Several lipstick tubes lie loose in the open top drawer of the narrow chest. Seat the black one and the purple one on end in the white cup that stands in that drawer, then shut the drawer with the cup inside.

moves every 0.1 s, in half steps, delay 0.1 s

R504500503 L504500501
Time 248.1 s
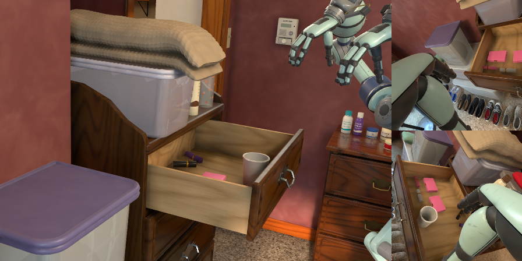C516 R592544596500600501407500462096t515488623i521606624m504606625r487607622e640540673 L602542524500600500593500538096t515512623i521394624m504394625r487393622e666508462

Rm500498500
Ri498500500m500481499r500489501
Ri496500500m500456485r500458494
Ri495500500m502444462r502436467
Rm502457456r503447447
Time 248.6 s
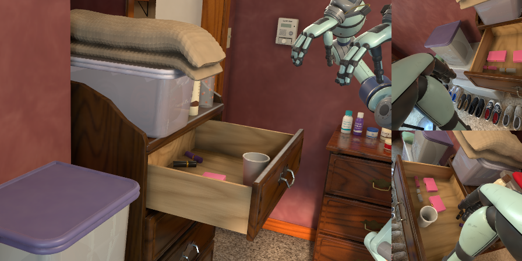C516 R592544596500600501407500462087t515488623i518605624m504574618r487579621e640540673 L602542524500600500593500538096t515512623i521394624m504394625r487393622e666508462

Ri498500500m502481467r502475456
Rm501495486r501496477
Rm500498493r500499493
Ri499500500m500500495r500500495
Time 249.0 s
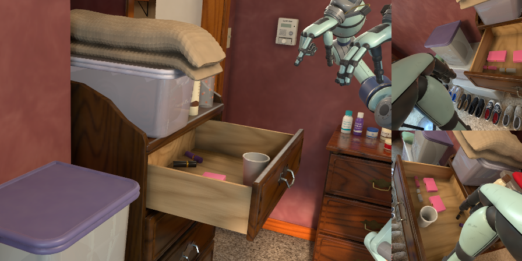C516 R592544596500600501407500462072t515488623i516605624m506543578r490540570e640540673 L602542524500600500593500538096t515512623i521394624m504394625r487393622e666508462

R492510501503498505500t500503501i499496501
R474530499508496510500t500507501i500493501
R453550500514492513500t500510501i500490501
R439564501516492515500t500511500i500490500
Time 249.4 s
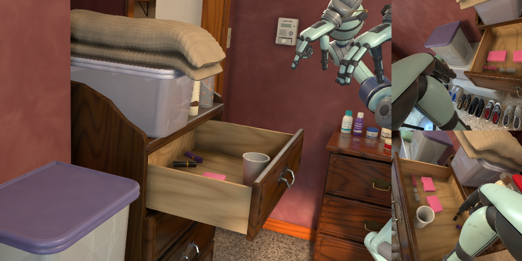C516 R588548596495600505408498460064t515492624i515599625m506544574r490540567e639541673 L602542524500600500593500538096t515512623i521394624m504394625r487393622e666508462

R429572501513492517500t500510500i500490500
R429574501511492516500t500511500i500490500
R426576503511492516500t500511500i500489500
R426576503511494516500t500512500i500489500
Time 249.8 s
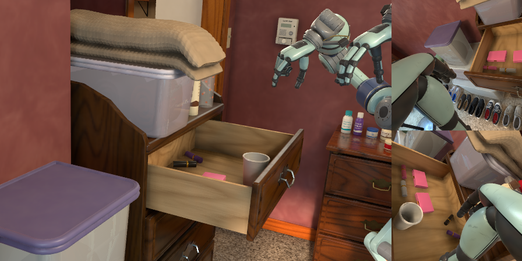C516 R572564596484598514411492454045t515506624i515587625m506544574r490540566e633547673 L602542524500600500593500538096t515512623i521394624m504394625r487393622e666508462

R426576503510494514500t500511500i500489500
R428576505509494516500t500510500i500493500
R428578505509494516500t500508500i500495500
R430578506509494516500t500502500i500496500e466502484
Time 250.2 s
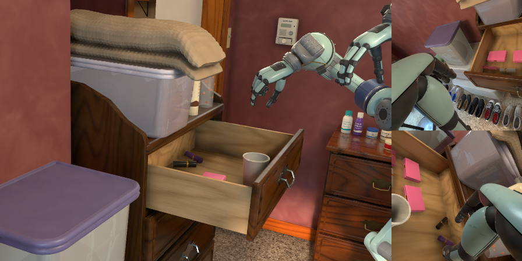C516 R555580596473594520415487449026t515518624i515575625m506544574r490540566e628554673 L602542524500600500593500538096t515512623i521394624m504394625r487393622e666508462

R433576508509494518500t500502500
R436578507509492518500t500502500i500496500r500500499
R442576508507492518500t501513498i501487498m500500498r500500498
R450572507507494518500t500501500i500499500m500500501r500501500
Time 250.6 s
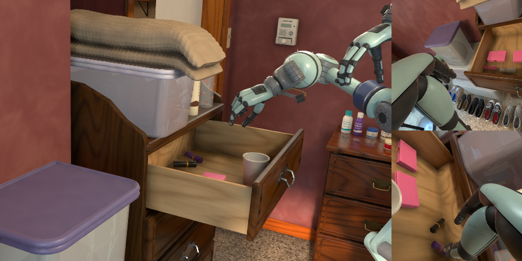C516 R540596597462589525420481443021t515522624i515571625m506544574r490540566e623558672 L602542524500600500593500538096t515512623i521394624m504394625r487393622e666508462

R458566507507496516500m500500501
R468556506506496513500r500500501
R481536505502496511500
R495514505
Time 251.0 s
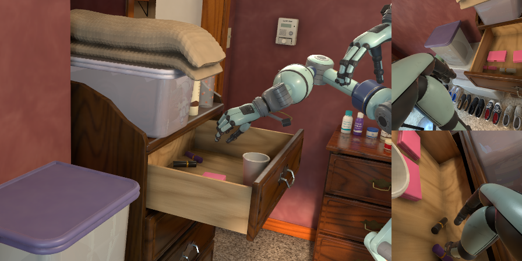C516 R531610597452584527424476440020t515523624i516570625m506544574r490540566e619559670 L602542524500600500593500538096t515512623i521394624m504394625r487393622e666508462

hold
hold
hold
hold
hold
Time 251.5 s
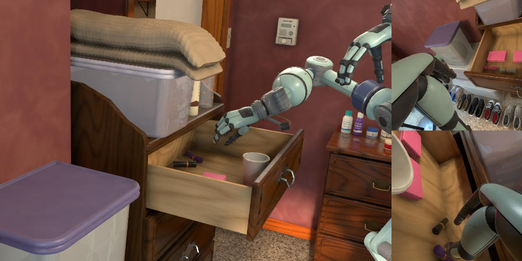C516 R531611597451583526425475439020t515522624i516571625m506544574r490540566e618560670 L602542524500600500593500538096t515512623i521394624m504394625r487393622e666508462

R504494509
hold
hold
hold
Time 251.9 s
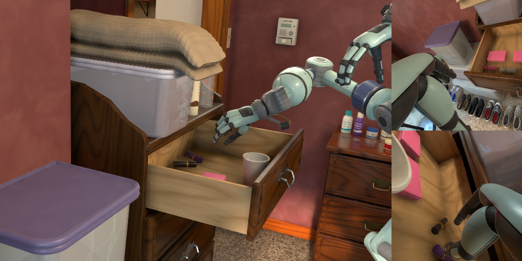C516 R531610597451583526425474439020t515522624i516571625m506544574r490540566e619561670 L602542524500600500593500538096t515512623i521394624m504394625r487393622e666508462

L502498500
R503498507
R493508515
R479520525502498500500
R470530531
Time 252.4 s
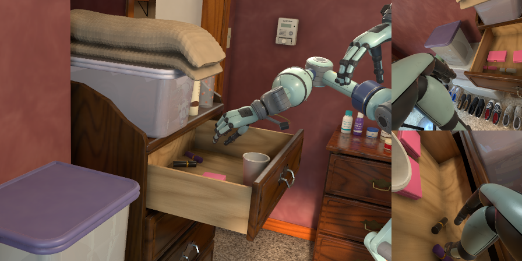C516 R530611598451583526425474439020t515522624i516571625m506544574r490540566e619561670 L602542523500600500593500538096t515512623i521394624m504394625r487393622e666508462

R468534533500498500500
R470538531500498500500
R472538530
R477534524500498502500
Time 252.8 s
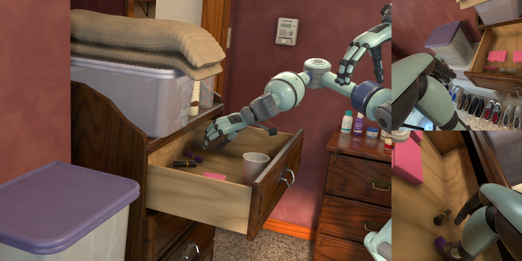C516 R522619603451583526426475438020t515522624i515571625m506544574r490540566e617562670 L602542524500600500593500538096t515512623i521394624m504394625r487393622e666508462

R482532519
R489526516e471496479
R494520513500500500500e473492479
R498510510e475488479
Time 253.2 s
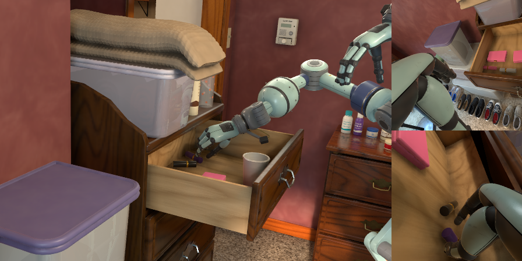C516 R517626606450583525427475437020t515522624i516571625m506544574r490540566e615564669 L602542524500600500593500538096t515512623i521394624m504394625r487393622e666508462

Re474486477
hold
hold
R508494503t500502500
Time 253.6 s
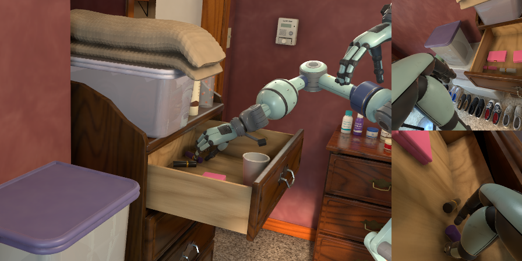C516 R517628607450583525426475437020t515522624i515571625m506544574r490540566e615564668 L602542524500600500593500538096t515512623i521394624m504394625r487393622e666508462

Rt500505500i500496500
Rt500505500
Rt500505500i500496500
Rt500504500i500496500
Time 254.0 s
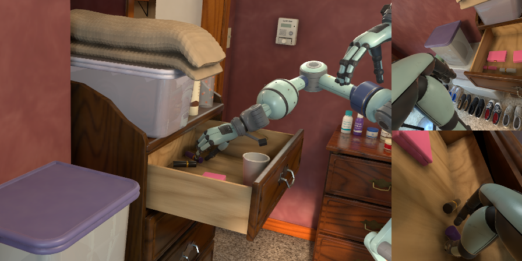C516 R517628607450583525426475437015t515526624i516568625m506544574r490540566e615565669 L602542524500600500593500538096t515512623i521394624m504394625r487393622e666508462

Rt500504500i500496500
Rt500504500i500496500
Rt500504500i500495500
Rt500504500i500495500
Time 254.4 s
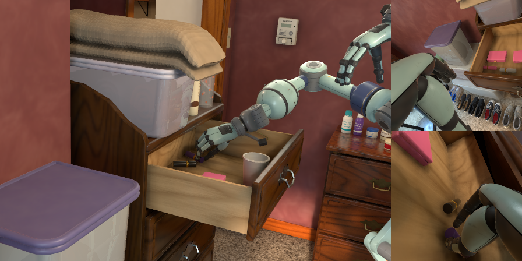C516 R517628607450583525426475437008t515531624i516564626m506544574r490540566e615565669 L602542524500600500593500538096t515512623i521394624m504394625r487393622e666508462

Rt500503499i500496499
Rt501508497i501492497m500500497r500500498
Rt501514495i502487495r500500497
Rm500500497
R505496505t501514496i502487496m500500497r500500497
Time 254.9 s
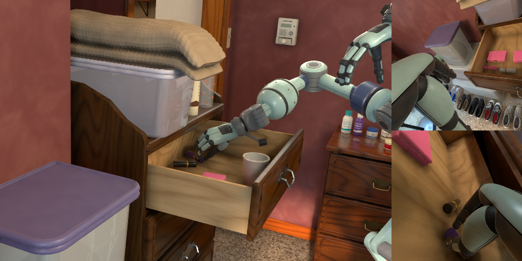C516 R517628607450583525426475437006t515532624i516562625m506544572r490540565e615565669 L602542524500600500593500538096t515512623i521394624m504394625r487393622e666508462

Rm500500497r500500497
R508492503m500500497
R516486501m500500497r500500497
R527476495498500500500
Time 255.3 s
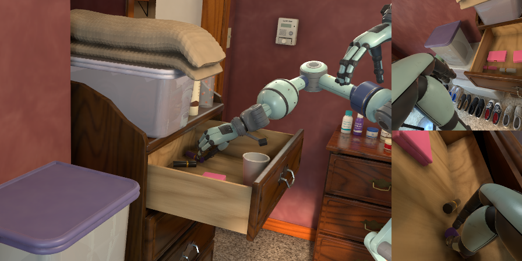C516 R517628607450583525426475437006t515532624i516561625m506544569r490540561e615565669 L602542524500600500593500538096t515512623i521394624m504394625r487393622e666508462

R541462489489502494500m500500497r500501497
R552450485476502487500
R558442480468502484500m500500497r500501498e521518516
R564440475467502482500
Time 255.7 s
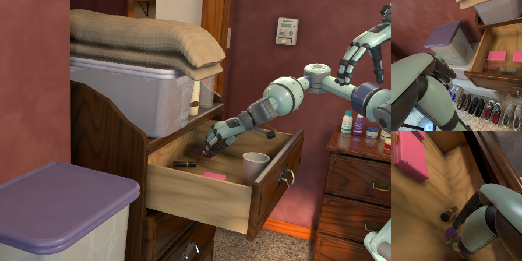C516 R524621603454587518425473440006t515532624i516562625m506544566r490541558e620568673 L602542523500600500593500538096t515512623i521394624m504394625r487393622e666508462

R564442471467502480500
R563440465467502480500m500501498r500501499
R564442463467504480500
R562444460467506480500
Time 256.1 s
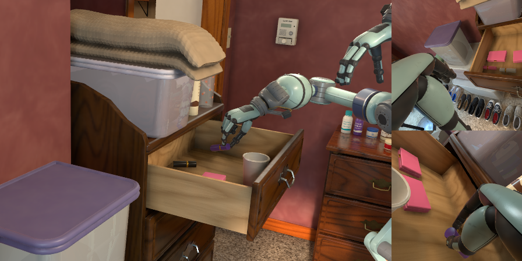C516 R537609595466594497421470447006t515532624i516562625m506544564r490541557e626580676 L602542524500600500593500538096t515512623i521394624m504394625r487393622e666508462

R560448460467506480500
R558450460467504482500
R553458463467506482500
R549464464467506482500
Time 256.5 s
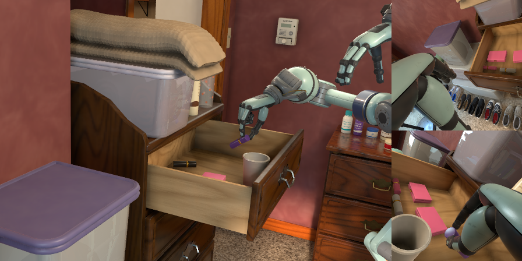C516 R550598585479595475414470458006t515532624i516562625m506545562r490542556e626582676 L602542524500600500593500538096t515512623i521394624m504394625r487393622e666508462

R545468465467506480500
R540474471467508482500
R535478474467508482500
R531484477467508482500
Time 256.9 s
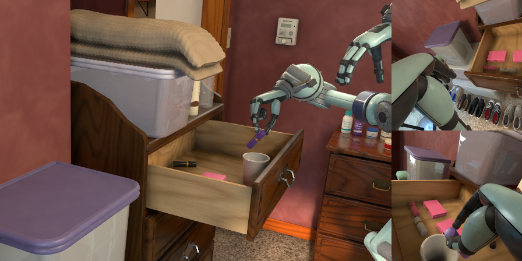C516 R559591576491587451408474472006t515532624i516562625m506545562r490542556e627584676 L602542523500600500593500538096t515512623i521394624m504394625r487393622e666508462

R521490484469510482500
R516496489467510482500
R509504494466510484500
R502508498466510484500
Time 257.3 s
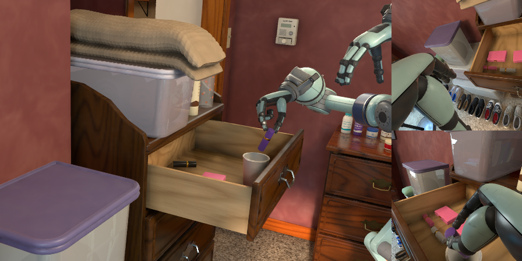C516 R563589571497576435403481482006t515532624i516562625m506545562r490542556e627589676 L602542524500600500593500538096t515512623i521394624m504394625r487393622e666508462

R495512505468510484500
R490514508470510484500
R494510509481508491500
R501502504
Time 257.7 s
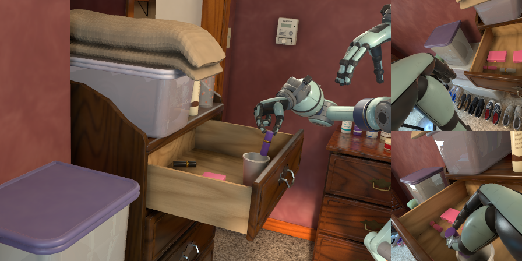C516 R561591571499559419401490493006t515532624i516562625m506545562r490542556e630601675 L602542524500600500593500538096t515512623i521394624m504394625r487393622e666508462

hold
hold
hold
hold
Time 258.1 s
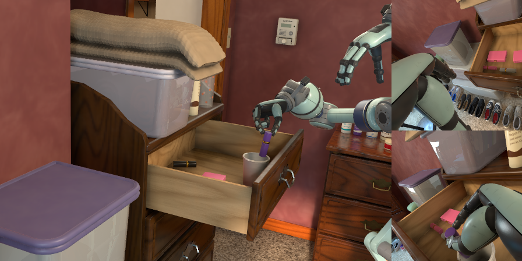C516 R561591571499557418401491495006t515532624i516562625m506545562r490542556e631602675 L602542524500600500593500538096t515512623i521394624m504394625r487393622e666508462

hold
R506498501
hold
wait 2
R503508507e493470505
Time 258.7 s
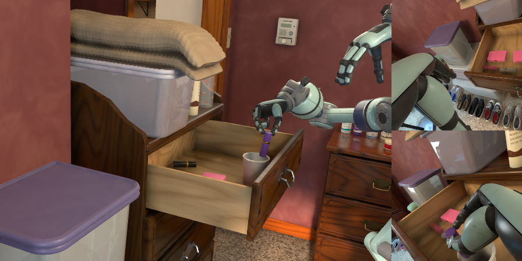C516 R561591571499557418401491495006t515532624i516562625m506545562r490542556e631602675 L602542524500600500593500538096t515512623i521394624m504394625r487393622e666508462

R499518508502498498500e491468504
R494524509505498497500e487468504
R494528511505500497500e487472502
R494532511503502494500
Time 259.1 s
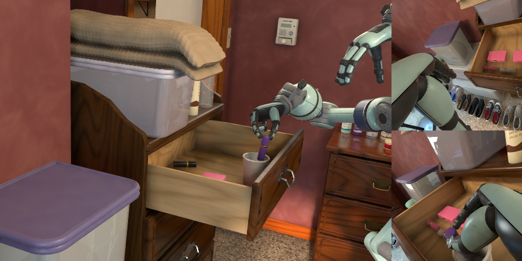C516 R559596572500559419400493495006t515532624i516562625m506545562r490542556e632602675 L602542524500600500593500538096t515512623i521394624m504394625r487393622e666508462

R496532509501500492500
R498530510501500492500
R498528510501502492500
R499526508501502494500
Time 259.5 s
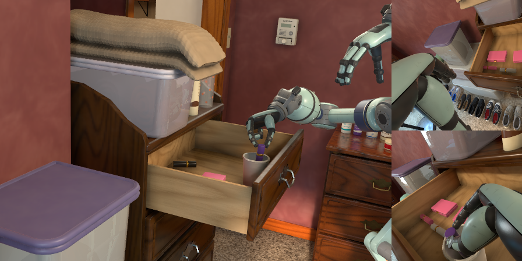C516 R557602574502560420400498495006t515532624i516562625m506545562r490542556e632602676 L602542524500600500593500538096t515512623i521394624m504394625r487393622e666508462

R501522506499500494500
R501518506
R501514506501500496500
R503512507
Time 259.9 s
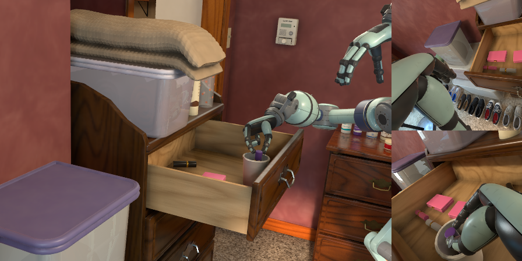C516 R556608575504560420400502496006t515532624i516562625m506545562r490542556e633603676 L602542524500600500593500538096t515512623i521394624m504394625r487393622e666508462

R503508505500500498500
R506504503
Rt500510497i501490497r500501500
Rt500503499i500497499
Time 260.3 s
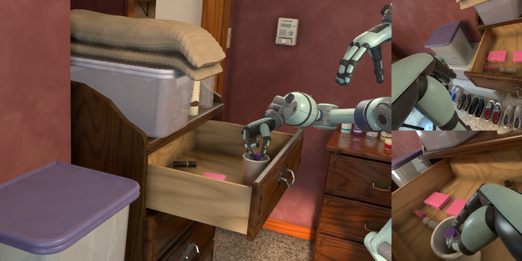C516 R555609575505560420400503496006t515532624i516562625m506545562r490542556e633603676 L602542524500600500593500538096t515512623i521394624m504394625r487393622e666508462

Rt500499500i500501500r500499500
Rr500499500
Rt500499500i500501500
R506500503
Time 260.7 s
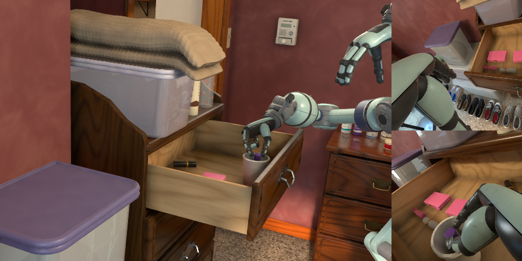C516 R556609575505560420400503496009t515530624i515564625m506545562r490542556e633603676 L602542524500600500593500538096t515512623i521394624m504394625r487393622e666508462

Rt500497500i500503500
hold
Rt500497500m500500502r500499503
Rm500499506r500499505
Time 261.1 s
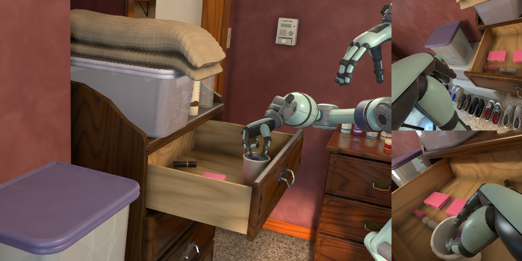C516 R555609575505560420400503496013t515528624i515566625m506545562r490542556e633603676 L602542524500600500593500538096t515512623i521394624m504394625r487393622e666508462

Ri500501500r500499507
R508496501t500499500r500499506
Rm500498505r500499505
Rm500499504r500500503
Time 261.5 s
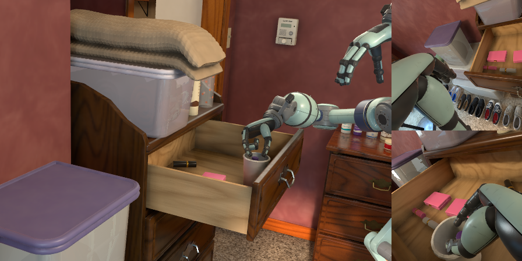C516 R556609575505560420400503497014t515527624i515567625m506544569r490540564e633603676 L602542524500600500593500538096t515512623i521394624m504394625r487393622e666508462

Rm500499504
hold
Rm500500502
Rm500501502
hold
R506494503
R507482507496506497500
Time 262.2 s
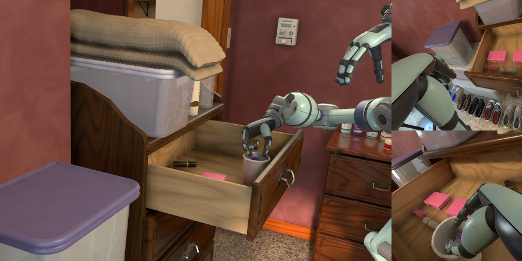C516 R556609575505560420400503496014t515526624i516567625m506543574r490540566e633603676 L602542524500600500593500538096t515512623i521394624m504394625r487393622e666508462

R507470516493516495500
R503468519489524492500
R497470518488530490500t500497500i499502500
R489478518488532490500t500496500i499504500
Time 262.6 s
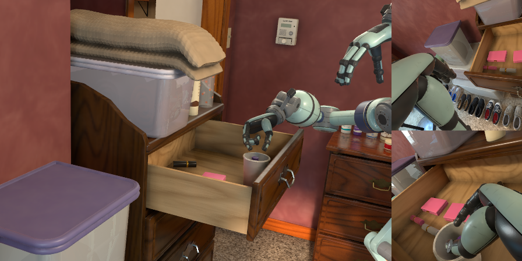C516 R555605577498556417400507507014t515526624i516567625m506543574r490540566e634605675 L602542524500600500593500538096t515512623i521394624m504394625r487393622e666508462

R482484519490534488500
R478490518490534486500i500502500
R476494518492534486500
R474496520494534487500e464426506
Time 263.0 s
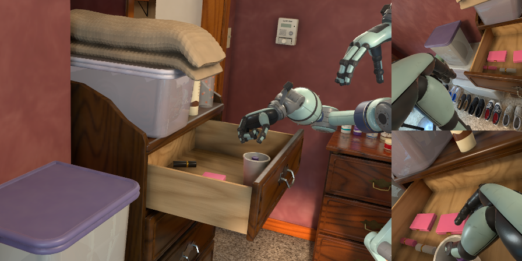C516 R550601580482551416406517530020t515523624i515571625m506544574r490540566e632605675 L602542524500600500593500538096t515512623i521394624m504394625r487393622e666508462

R472498521496534487500e462398507
R471500525498532487500e464364506
R470502529500532488500e471330505
R467480525497530491500e471282482
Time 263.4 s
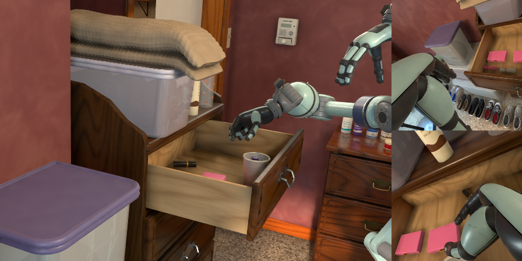C516 R542601584467551421419527551020t515523624i515571625m506544574r490540566e627591676 L602542524500600500593500538096t515512623i521394624m504394625r487393622e666509462

R465502524502532488500e461274456
R465516522505534485500
R462524518505534483500
R458514517506534487500
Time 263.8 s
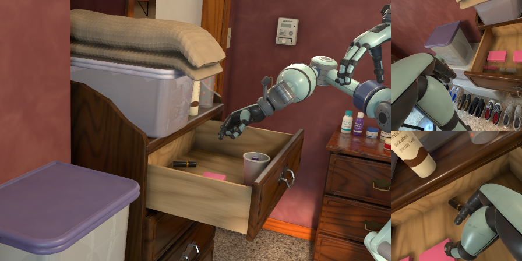C516 R533603588455556430435534569020t515523624i515571625m506544574r490540566e622557671 L602542524500600500593500538096t515512623i521394624m504394625r487393622e666508462

R462516518510534488500
R467518516512534488500
R471518515514534490500
R473520515514534490500
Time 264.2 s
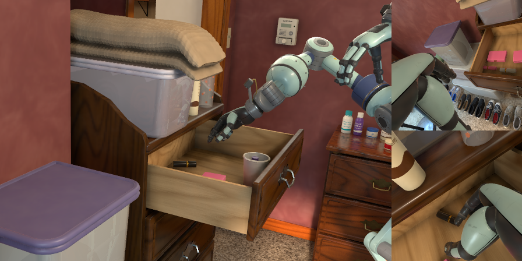C516 R523609592444566449461533586020t515523624i515571625m506544574r490540566e609540653 L602542524500600500593500538096t515512623i521394624m504394625r487393622e666508462

R475524514516534491500
R482520511513526494500
R495510507507514497500
hold
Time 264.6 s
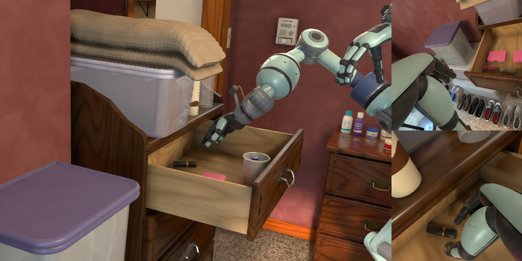C516 R517614595440573468481526595020t515523624i515571625m506544574r490540566e602536642 L602542523500600500593500538096t515512623i521394624m504394625r487393622e666508462

hold
hold
hold
R491520506502494500500
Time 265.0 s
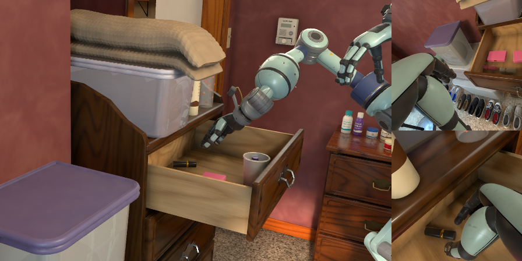C516 R518614595439573469482526595020t515523624i515571625m506544574r490540566e602536642 L602542524500600500593500538096t515512623i521394624m504394625r487393622e666508462

R482542511502492500500
R481552515500492500500
R488546512
R495536507
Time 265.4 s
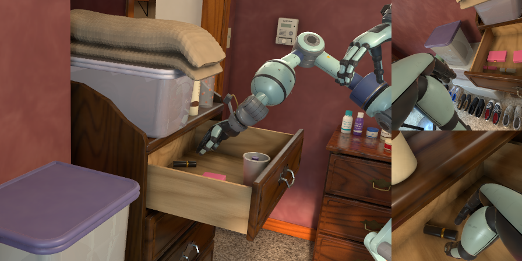C516 R514621596441573467478525594020t515523624i515571625m506544574r490540566e600539641 L602542523500600500593500538096t515512623i521394624m504394625r487393622e666508462

R499526504
R502514502
hold
hold
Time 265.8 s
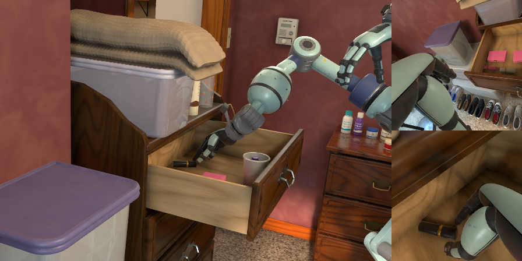C516 R513627597441573466477525594020t515523624i515571625m506544574r490540566e598542641 L602542523500600500593500538096t515512623i521394624m504394625r487393622e666508462

hold
Ri500499500
Rt500505499i500495499m500500499
Rt500501500i500498500m499500500
R504496503t500502500i500498500
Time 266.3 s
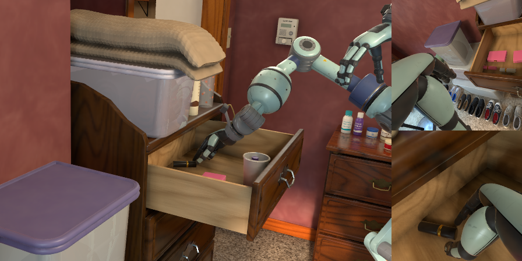C516 R513627597441573466477525594017t515525624i515569625m506543574r490540566e598542641 L602542524500600500593500538096t515512623i521394624m504394625r487393622e666508462

Rt501506499i501494499m500500499r500500498
Rt500499500i499500500m500500501r501500500
Rt500503500i500496499m500500499r500500499
Rt499498501i499501501m500500501r500500501
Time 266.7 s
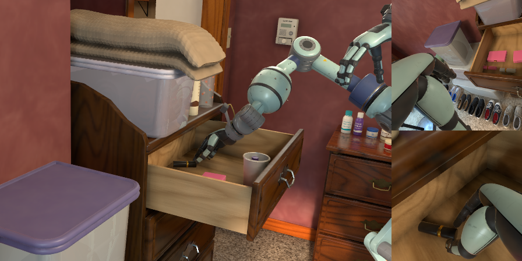C516 R513627597441573466477525594013t515527624i515566625m506543573r490540565e598542641 L602542524500600500593500538096t515512623i521394624m504394625r487393622e666508462

Rt500502501i500497501
Rt500503501i500497501
Rt500505500i500494500
Rt500506500i501493500
Rt500506500i501493500
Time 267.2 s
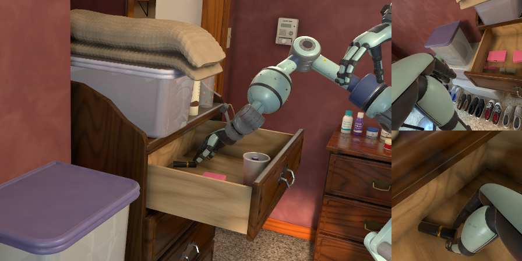C516 R513627597441573466477525594008t515530625i515562626m506543574r490540566e598542641 L602542524500600500593500538096t515512623i521394624m504394625r487393622e666508462

Rt500505500i501493500
Rt500503499i500495498
Rt500506498i501493497m500500498r500500498
Rt500504498m500500497r500500497
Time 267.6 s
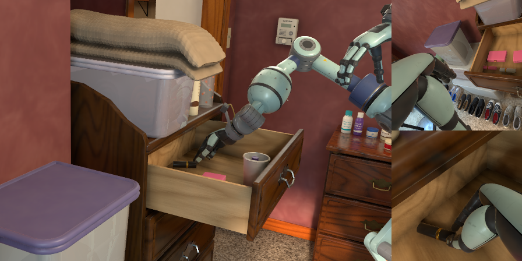C516 R513627597441573466477525594001t515534625i516556626m506543574r490540566e598542641 L602542524500600500593500538096t515512623i521394624m504394625r487393622e666508462

Rt500507498i501494498
R504496501m500500497r500500497
R513484498m500500497r500500497
R521472494498502498500m500500497
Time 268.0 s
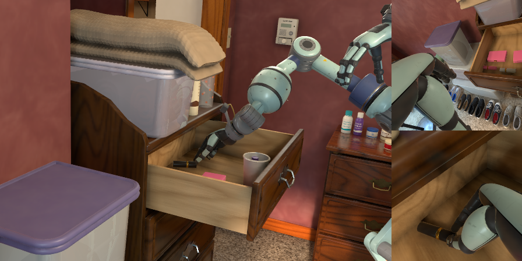C516 R513627597441573466477525594000t515534624i516555625m506544571r490541562e598541641 L602542524500600500593500538096t515512623i521394624m504394625r487393622e666508462

R530464491489510492500m500500497r500501497
R533460488480520486500
R537460486477526482500t502507498m500500497
R537460484475526479500t502508498i501494499r500501499
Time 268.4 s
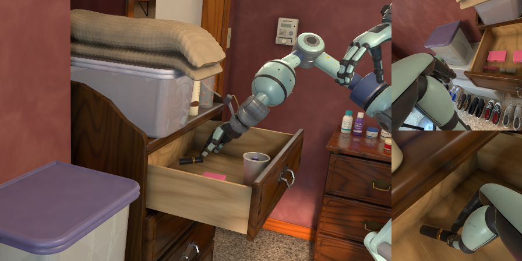C516 R518620595442574465486533593000t514534624i516554625m506544568r490541559e601539642 L602542524500600500593500538096t515512623i521394624m504394625r487393622e666508462

R539460485475526479500t502510497i501493498m500500497r500501498
R542458483475526479500t502511497i501491497m500501498
R544460482475524481500t503512496i502489496m500501498r500501498
R544460480475524481500t503514495i502488495
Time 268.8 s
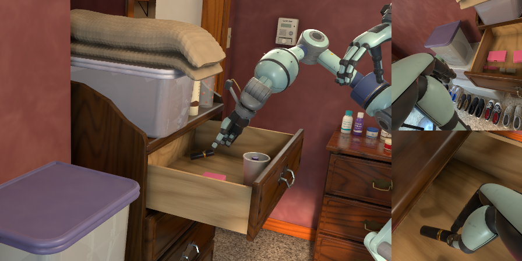C516 R527611591447576462512551585000t515534624i516554625m506544564r490542557e605536645 L602542524500600500593500538096t515512623i521394624m504394625r487393622e666508462

R546460480475526479500t503515495
R546464480477526480500m500500499
R549464478477526480500
R549466478475524479500i502490496e491504494
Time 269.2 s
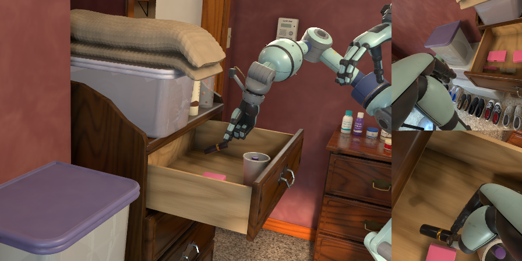C516 R535604586450576459532560573000t515534624i517553625m506545564r490543556e607535647 L602542524500600500593500538096t515512623i521394624m504394625r487393622e666508462

R549466478475524479500e492506497
R549468478475526479500
R547472478475526479500
R544472480477524480500
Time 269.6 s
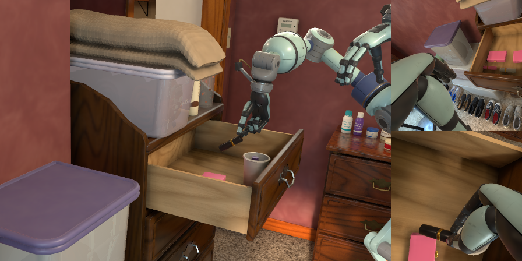C516 R546597581453576454556565551000t515534624i517553625m506545563r490543556e610535651 L602542524500600500593500538096t515512623i521394624m504394625r487393622e666508462

R544476482477524480500t503514496i501492497
R542478481475526479500t503509498i500496499
R540480481475526479500t503508498i500498499
R538482482477524482500i500496499m500500501r500500501
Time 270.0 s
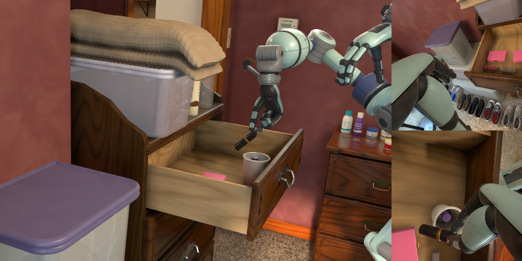C516 R554593576455575451571563531000t515534625i517554625m506545563r490543556e612537654 L602542523500600500593500538096t515512623i521394624m504394625r487393622e666508462

R535484484477524482500t502507498
R533488488477526480500m500500502r500499501
R528490489475526479500t501506498r500499501
R524492490475526479500
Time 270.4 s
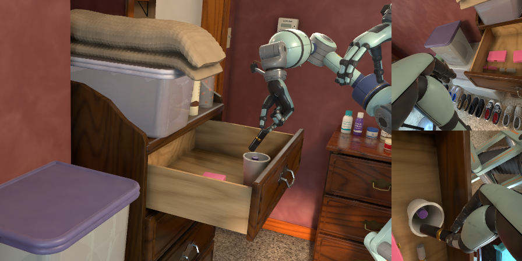C516 R561589573456573447583555506000t517535625i516555626m506545564r490543557e614540658 L602542523500600500593500538096t515512623i521394624m504394625r487393622e666508462

R522494492475524479500
R519498493477524480500
R513500496477526480500
R508502499477526482500
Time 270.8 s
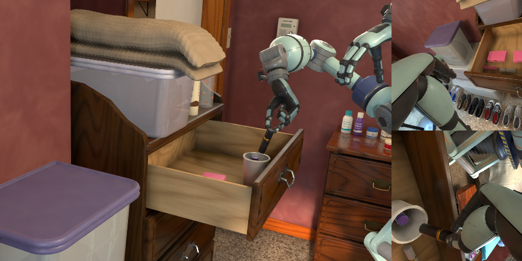C516 R565588570457570443590541482001t516534624i516555626m506545565r490542558e616546663 L602542524500600500593500538096t515512623i521394624m504394625r487393622e666508462

R504504503477526482500e494534511
R499506506477526482500
R493508507477526480500
R490508508477524482500
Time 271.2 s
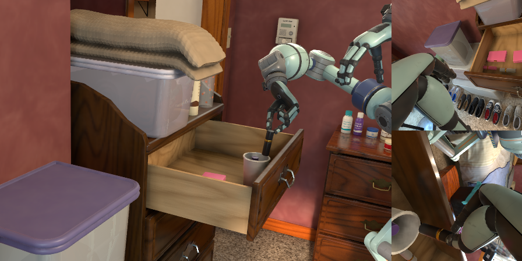C516 R565589570455566440588523459001t516534624i516555626m506545565r490542558e618556669 L602542524500600500593500538096t515512623i521394624m504394625r487393622e666508462

R495504507486516489500
hold
hold
hold
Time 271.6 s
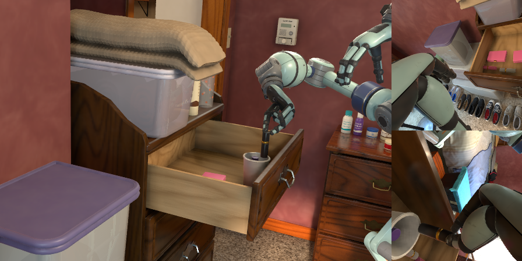C516 R562590570453564439584510447001t516534624i516555626m506545565r490542558e620562671 L602542524500600500593500538096t515512623i521394624m504394625r487393622e666508462

hold
R501498506
R496496509t500507498i501495498
R492496513
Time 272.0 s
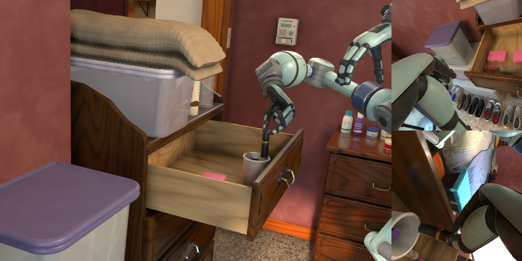C516 R562590571453564439584511447001t516534624i516555626m506545565r490542558e620562671 L602542524500600500593500538096t515512623i521394624m504394625r487393622e666508462

R490500512
R490508512
R492516511
R496524509
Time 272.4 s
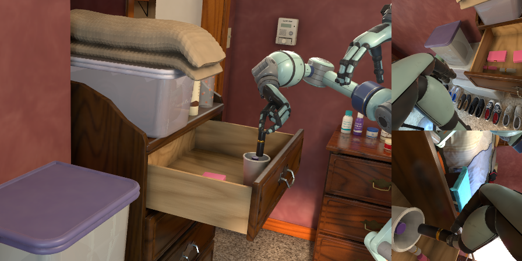C516 R559591572453564439584511447000t515534624i516555625m506545565r490542558e619561671 L602542524500600500593500538096t515512623i521394624m504394625r487393622e666508462

R501530506
R503530505
R506530503
R506528503
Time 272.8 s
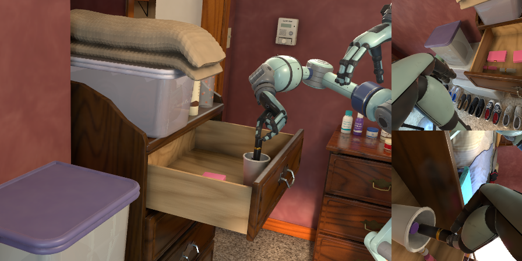C516 R558597573453564439584511447000t515534624i516555625m506545565r490542558e619563671 L602542524500600500593500538096t515512623i521394624m504394625r487393622e666508462

R506528503
R505524505
R505522505
R506520503
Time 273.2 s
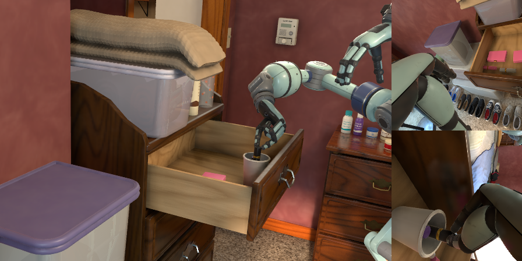C516 R558603573453564439584510447000t515534624i516555625m506545565r490542558e619565671 L602542524500600500593500538096t515512623i521394624m504394625r487393622e666508462

R506518503
R506516503
R506512503
R506510503
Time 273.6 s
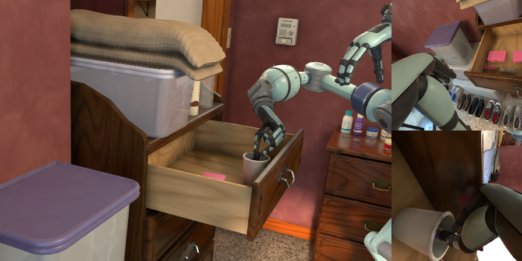C516 R558608573453564439584510447000t515534624i516555625m506545565r490542558e618566671 L602542524500600500593500538096t515512623i521394624m504394625r487393622e666508462

R506508503
hold
Rt501505499i500496499
R506498503t500502500i500499500
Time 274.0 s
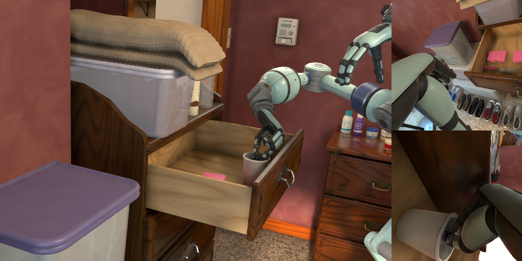C516 R558610573453564439584510447000t515534624i516555625m506545565r490542558e618566671 L602542524500600500593500538096t515512623i521394624m504394625r487393622e666508462

Rt500499500i500501500
hold
Rt500499500i500501500
Rt500499500i500502500
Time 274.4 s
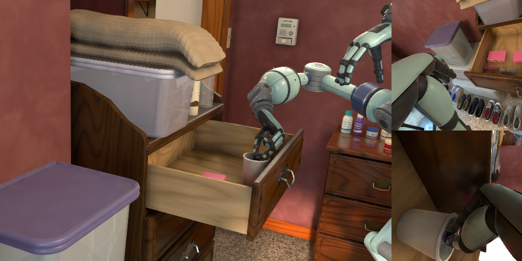C516 R558610573453564439584510447002t515533625i516555625m506545565r490542558e618566671 L602542524500600500593500538096t515512623i521394624m504394625r487393622e666508462

Rt500496500i499507500m500500502r500499503
Ri499507500m500501504r500499505
Rt500498500m500499506r500498506
Rm500500504r500499505
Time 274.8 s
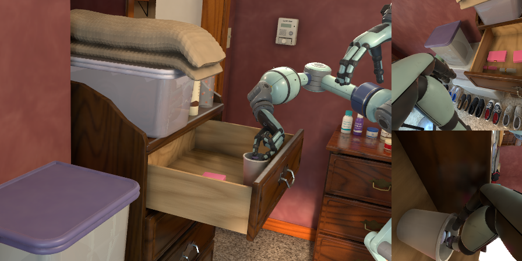C516 R558610573453564439584510447007t515531625i516560625m506545567r490541560e618566671 L602542524500600500593500538096t515512623i521394624m504394625r487393622e666508462

hold
Rm500500502r500500502
hold
R505496505r500500501
Rm500500502
hold
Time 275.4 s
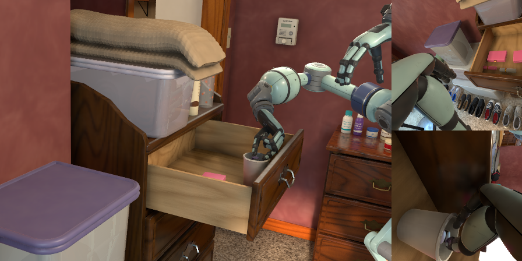C516 R558610573453564439584510447009t515530625i515563625m507544572r490540566e618566671 L602542524500600500593500538096t515512623i521394624m504394625r487393622e666508462

Rm500499501
Rm500499501
hold
R508494503501500496500
R513480506504502487500
R517464507508506477500e478466478
R519454508511508472500e478458476
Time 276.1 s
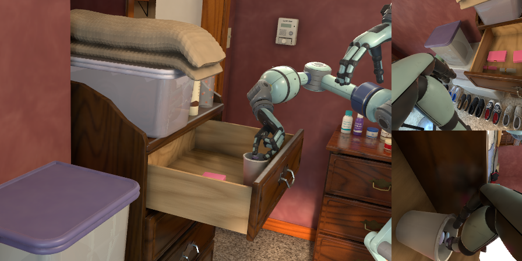C516 R559609574456566440584508447008t515530625i515563625m507543574r490540566e618565671 L602542524500600500593500538096t515512623i521394624m504394625r487393622e666508462

R521450508512508468500
R521448508514508468500
R521450506516506466500t500503500i500498500
R528452501520504469500t500504499i500497499m500500499
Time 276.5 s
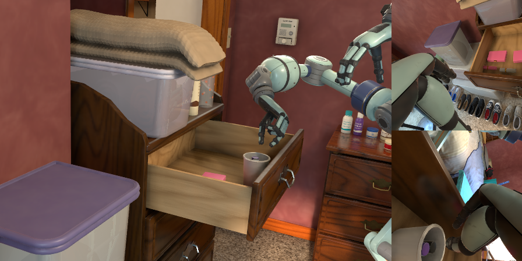C516 R563598575471582450581493441008t515530625i515563625m507543574r490540566e616556667 L602542524500600500593500538096t515512623i521394624m504394625r487393622e666508462

R533452496521504471500t500509498i501492498m500500498r500500498
R543456489525502472500t500501500i500499500m499500500r500500501
R552462485527500476500t500504499i500496499m500500499r500500499
R563474479530498483500t500496501i500504501m500500501r500500501
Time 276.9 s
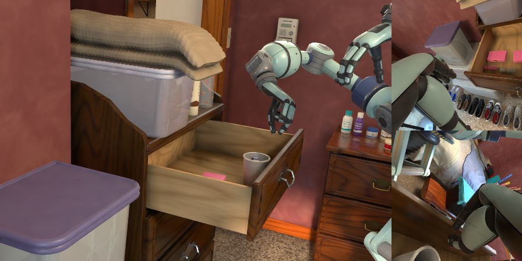C516 R569591575487592464577487438000t515536623i516557624m506543573r490540565e615546662 L602542524500600500593500538096t515512623i521394624m504394625r487393622e666508462

R570484474535498488500i500503501
R572500472535496496500
R568514472536496504500
R557526476534496512500
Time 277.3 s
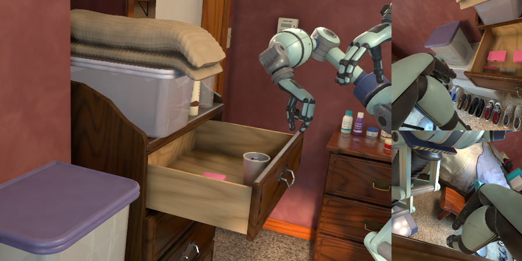C516 R583588570495599487578496437004t515533624i516561625m506543574r490540566e616533654 L602542524500600500593500538096t515512623i521394624m504394625r487393622e666508462

R548530482531496518500e489450437
R534536490529498521500e485466447
R523538494526500523500e479476447
R514538499526500525500e477480447
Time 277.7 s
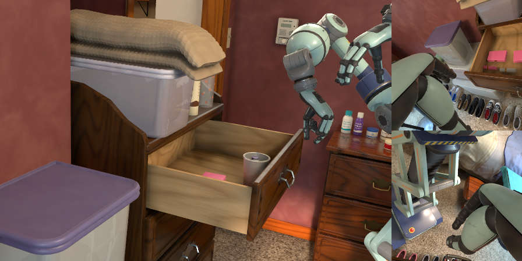C516 R592595567483598511578520441005t515533624i516561626m506543574r490540566e617522645 L602542523500600500593500538096t515512623i521394624m504394625r487393622e666508462

R508538499524500527500e475484447
R502538500523500529500e475486445
R497534504521500530500e475486445
R493532505521502530500e474488442
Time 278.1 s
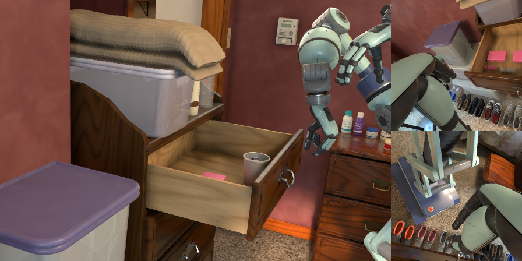C516 R593604568463588530571548448005t515533624i516561626m506543574r490540566e615517635 L602542523500600500593500538096t515512623i521394624m504394625r487393622e666508462

R491528504519502530500e474490442
R495518503511502518500e477498457
Re484504477
R504498503500500502500
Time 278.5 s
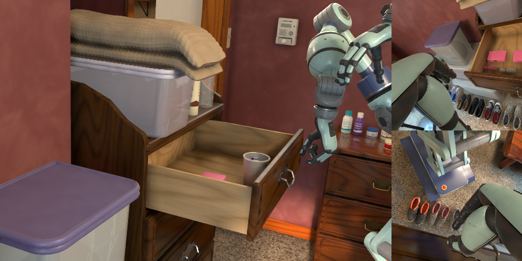C516 R590608569450577539561564453005t515533624i516561626m506543574r490540566e614514629 L602542523500600500593500538096t515512623i521394624m504394625r487393622e666508462

hold
hold
R489498504e467524500
R475500512e457542513
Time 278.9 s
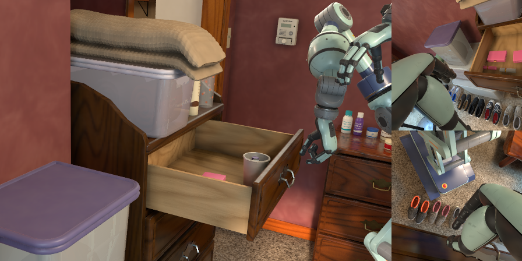C516 R590608569449577539560564453005t515533624i516561626m506543574r490540566e613515630 L602542524500600500593500538096t515512623i521394624m504394625r487393622e666508462

R462500521e458550521
R455500524e460554521
R446498527e457562523
R433500533e462556520
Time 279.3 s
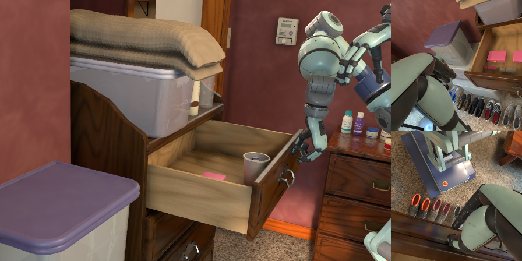C516 R584608572449577539561564453000t517540622i516561626m506543574r490540566e609522635 L602542524500600500593500538096t515512623i521394624m504394625r487393622e666508462

R422502537502502500500t497487504e470542509
R420502538t496485504
R422502539t496483504
R424500537t497483504
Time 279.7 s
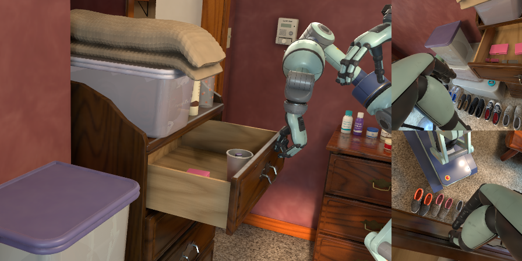C516 R569608578450577540560564453000t516541622i516561626m506543574r490540566e605531641 L602542523500600500593500538096t515512623i521394624m504394625r487393622e666509462

R424500537t497482504
R422498539t497481504
R422498539t498481503
R424498537t498481503
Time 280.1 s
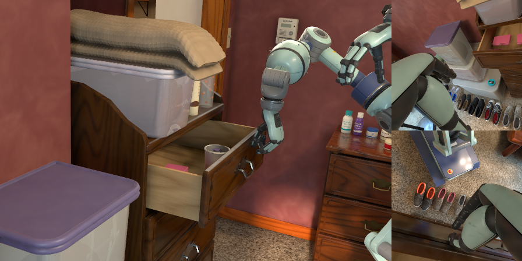C516 R554608584450577540560564452000t515538624i516561626m506543574r490540566e604535642 L602542523500600500593500538096t515512623i521394624m504394625r487393622e666509462

R426498535t499481503
R431496534t499481502e467522470
R435496533
R442496530
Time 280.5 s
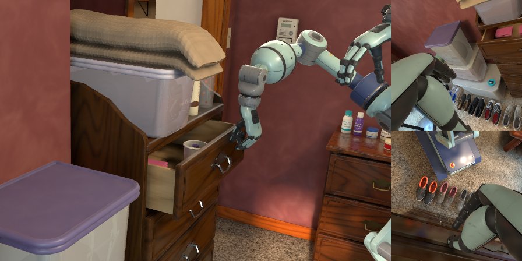C516 R539608590450577540561564452004t514533624i516561626m506543574r490540566e601538641 L602542523500600500593500538096t515512623i521394624m504394625r487393622e666509462

R446496527t500484502
R453496524
R460496521
R466496518t501486502
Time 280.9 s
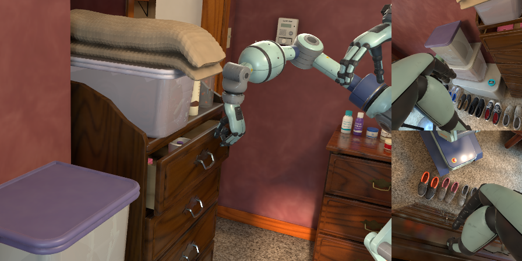C516 R528608595450577539561564452007t514531624i516561626m506543574r490540566e598540638 L602542523500600500593500538096t515512623i521394624m504394625r487393622e666509462

R473496515t501487502
R477498514t501488502
hold
hold
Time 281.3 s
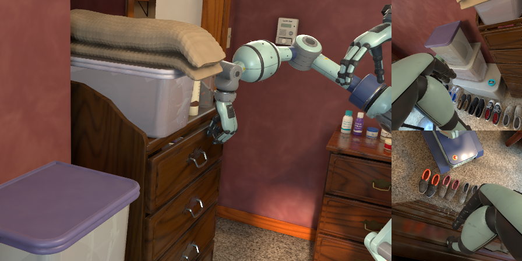C516 R523608597450577539560564453004t516534624i516561626m506543574r490540566e596541636 L603542523500600500593500538096t515512623i521394624m504394625r487393622e666509462

hold
R517502497t499480503i499502500
R545498486t498475502i499506500
R574488471t499475500i499509500
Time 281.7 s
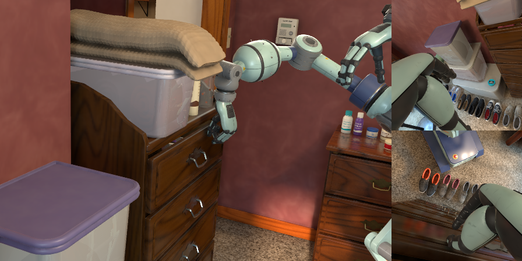C516 R524608597449576540560565453007t516530625i516561626m506543574r490540566e596540636 L602542523500600500593500538096t515512623i521394624m504394625r487393622e666509462

R592476462t500489498i500511500e510484502
R594466462t501501499i500511500e510482500
R583464466t500507499e507482493
R568466472t500507500
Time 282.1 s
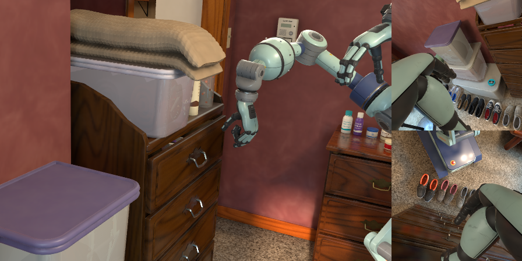C516 R540604590449576540560565453034t515509625i515573626m507543574r490540566e602536641 L602542523500600500593500538096t515512623i521394624m504394625r487393622e666508462

R551470479
R530480489
Rt500501500
hold
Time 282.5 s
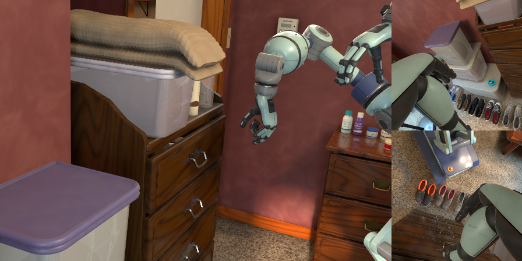C516 R551598586449576540560565453029t515516625i515577626m506543574r490540566e606532643 L602542524500600500593500538096t515512623i521394624m504394625r487393622e666508462

hold
hold
hold
hold
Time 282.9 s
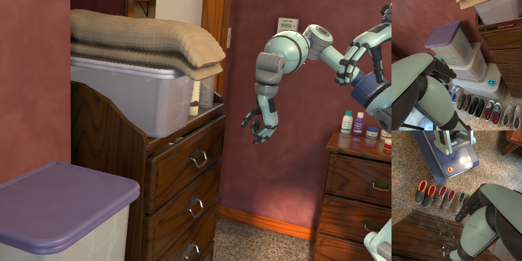C516 R551598586449576540560565453029t515516625i515577626m506543574r490540566e606532643 L602542524500600500593500538096t515512623i521394624m504394625r487393622e666508462

hold
hold
hold
hold
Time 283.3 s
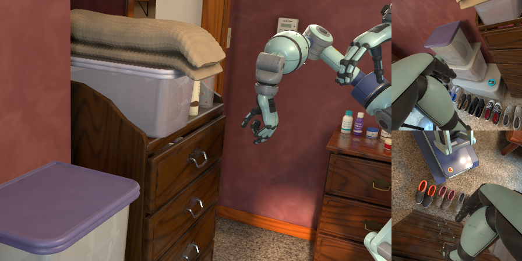C516 R551598586449576540560565453029t515516625i515577626m506543574r490540566e606532643 L602542524500600500593500538096t515512623i521394624m504394625r487393622e666508462

hold
hold
hold
hold
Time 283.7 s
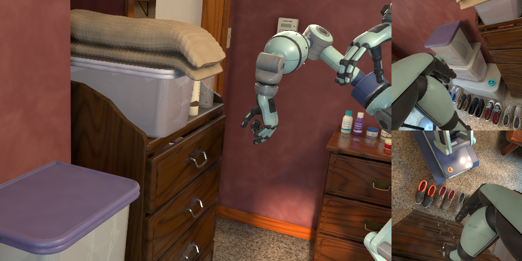C516 R551598586449576540560565453029t515516625i515577626m506543574r490540566e606532643 L602542524500600500593500538096t515512623i521394624m504394625r487393622e666508462

done
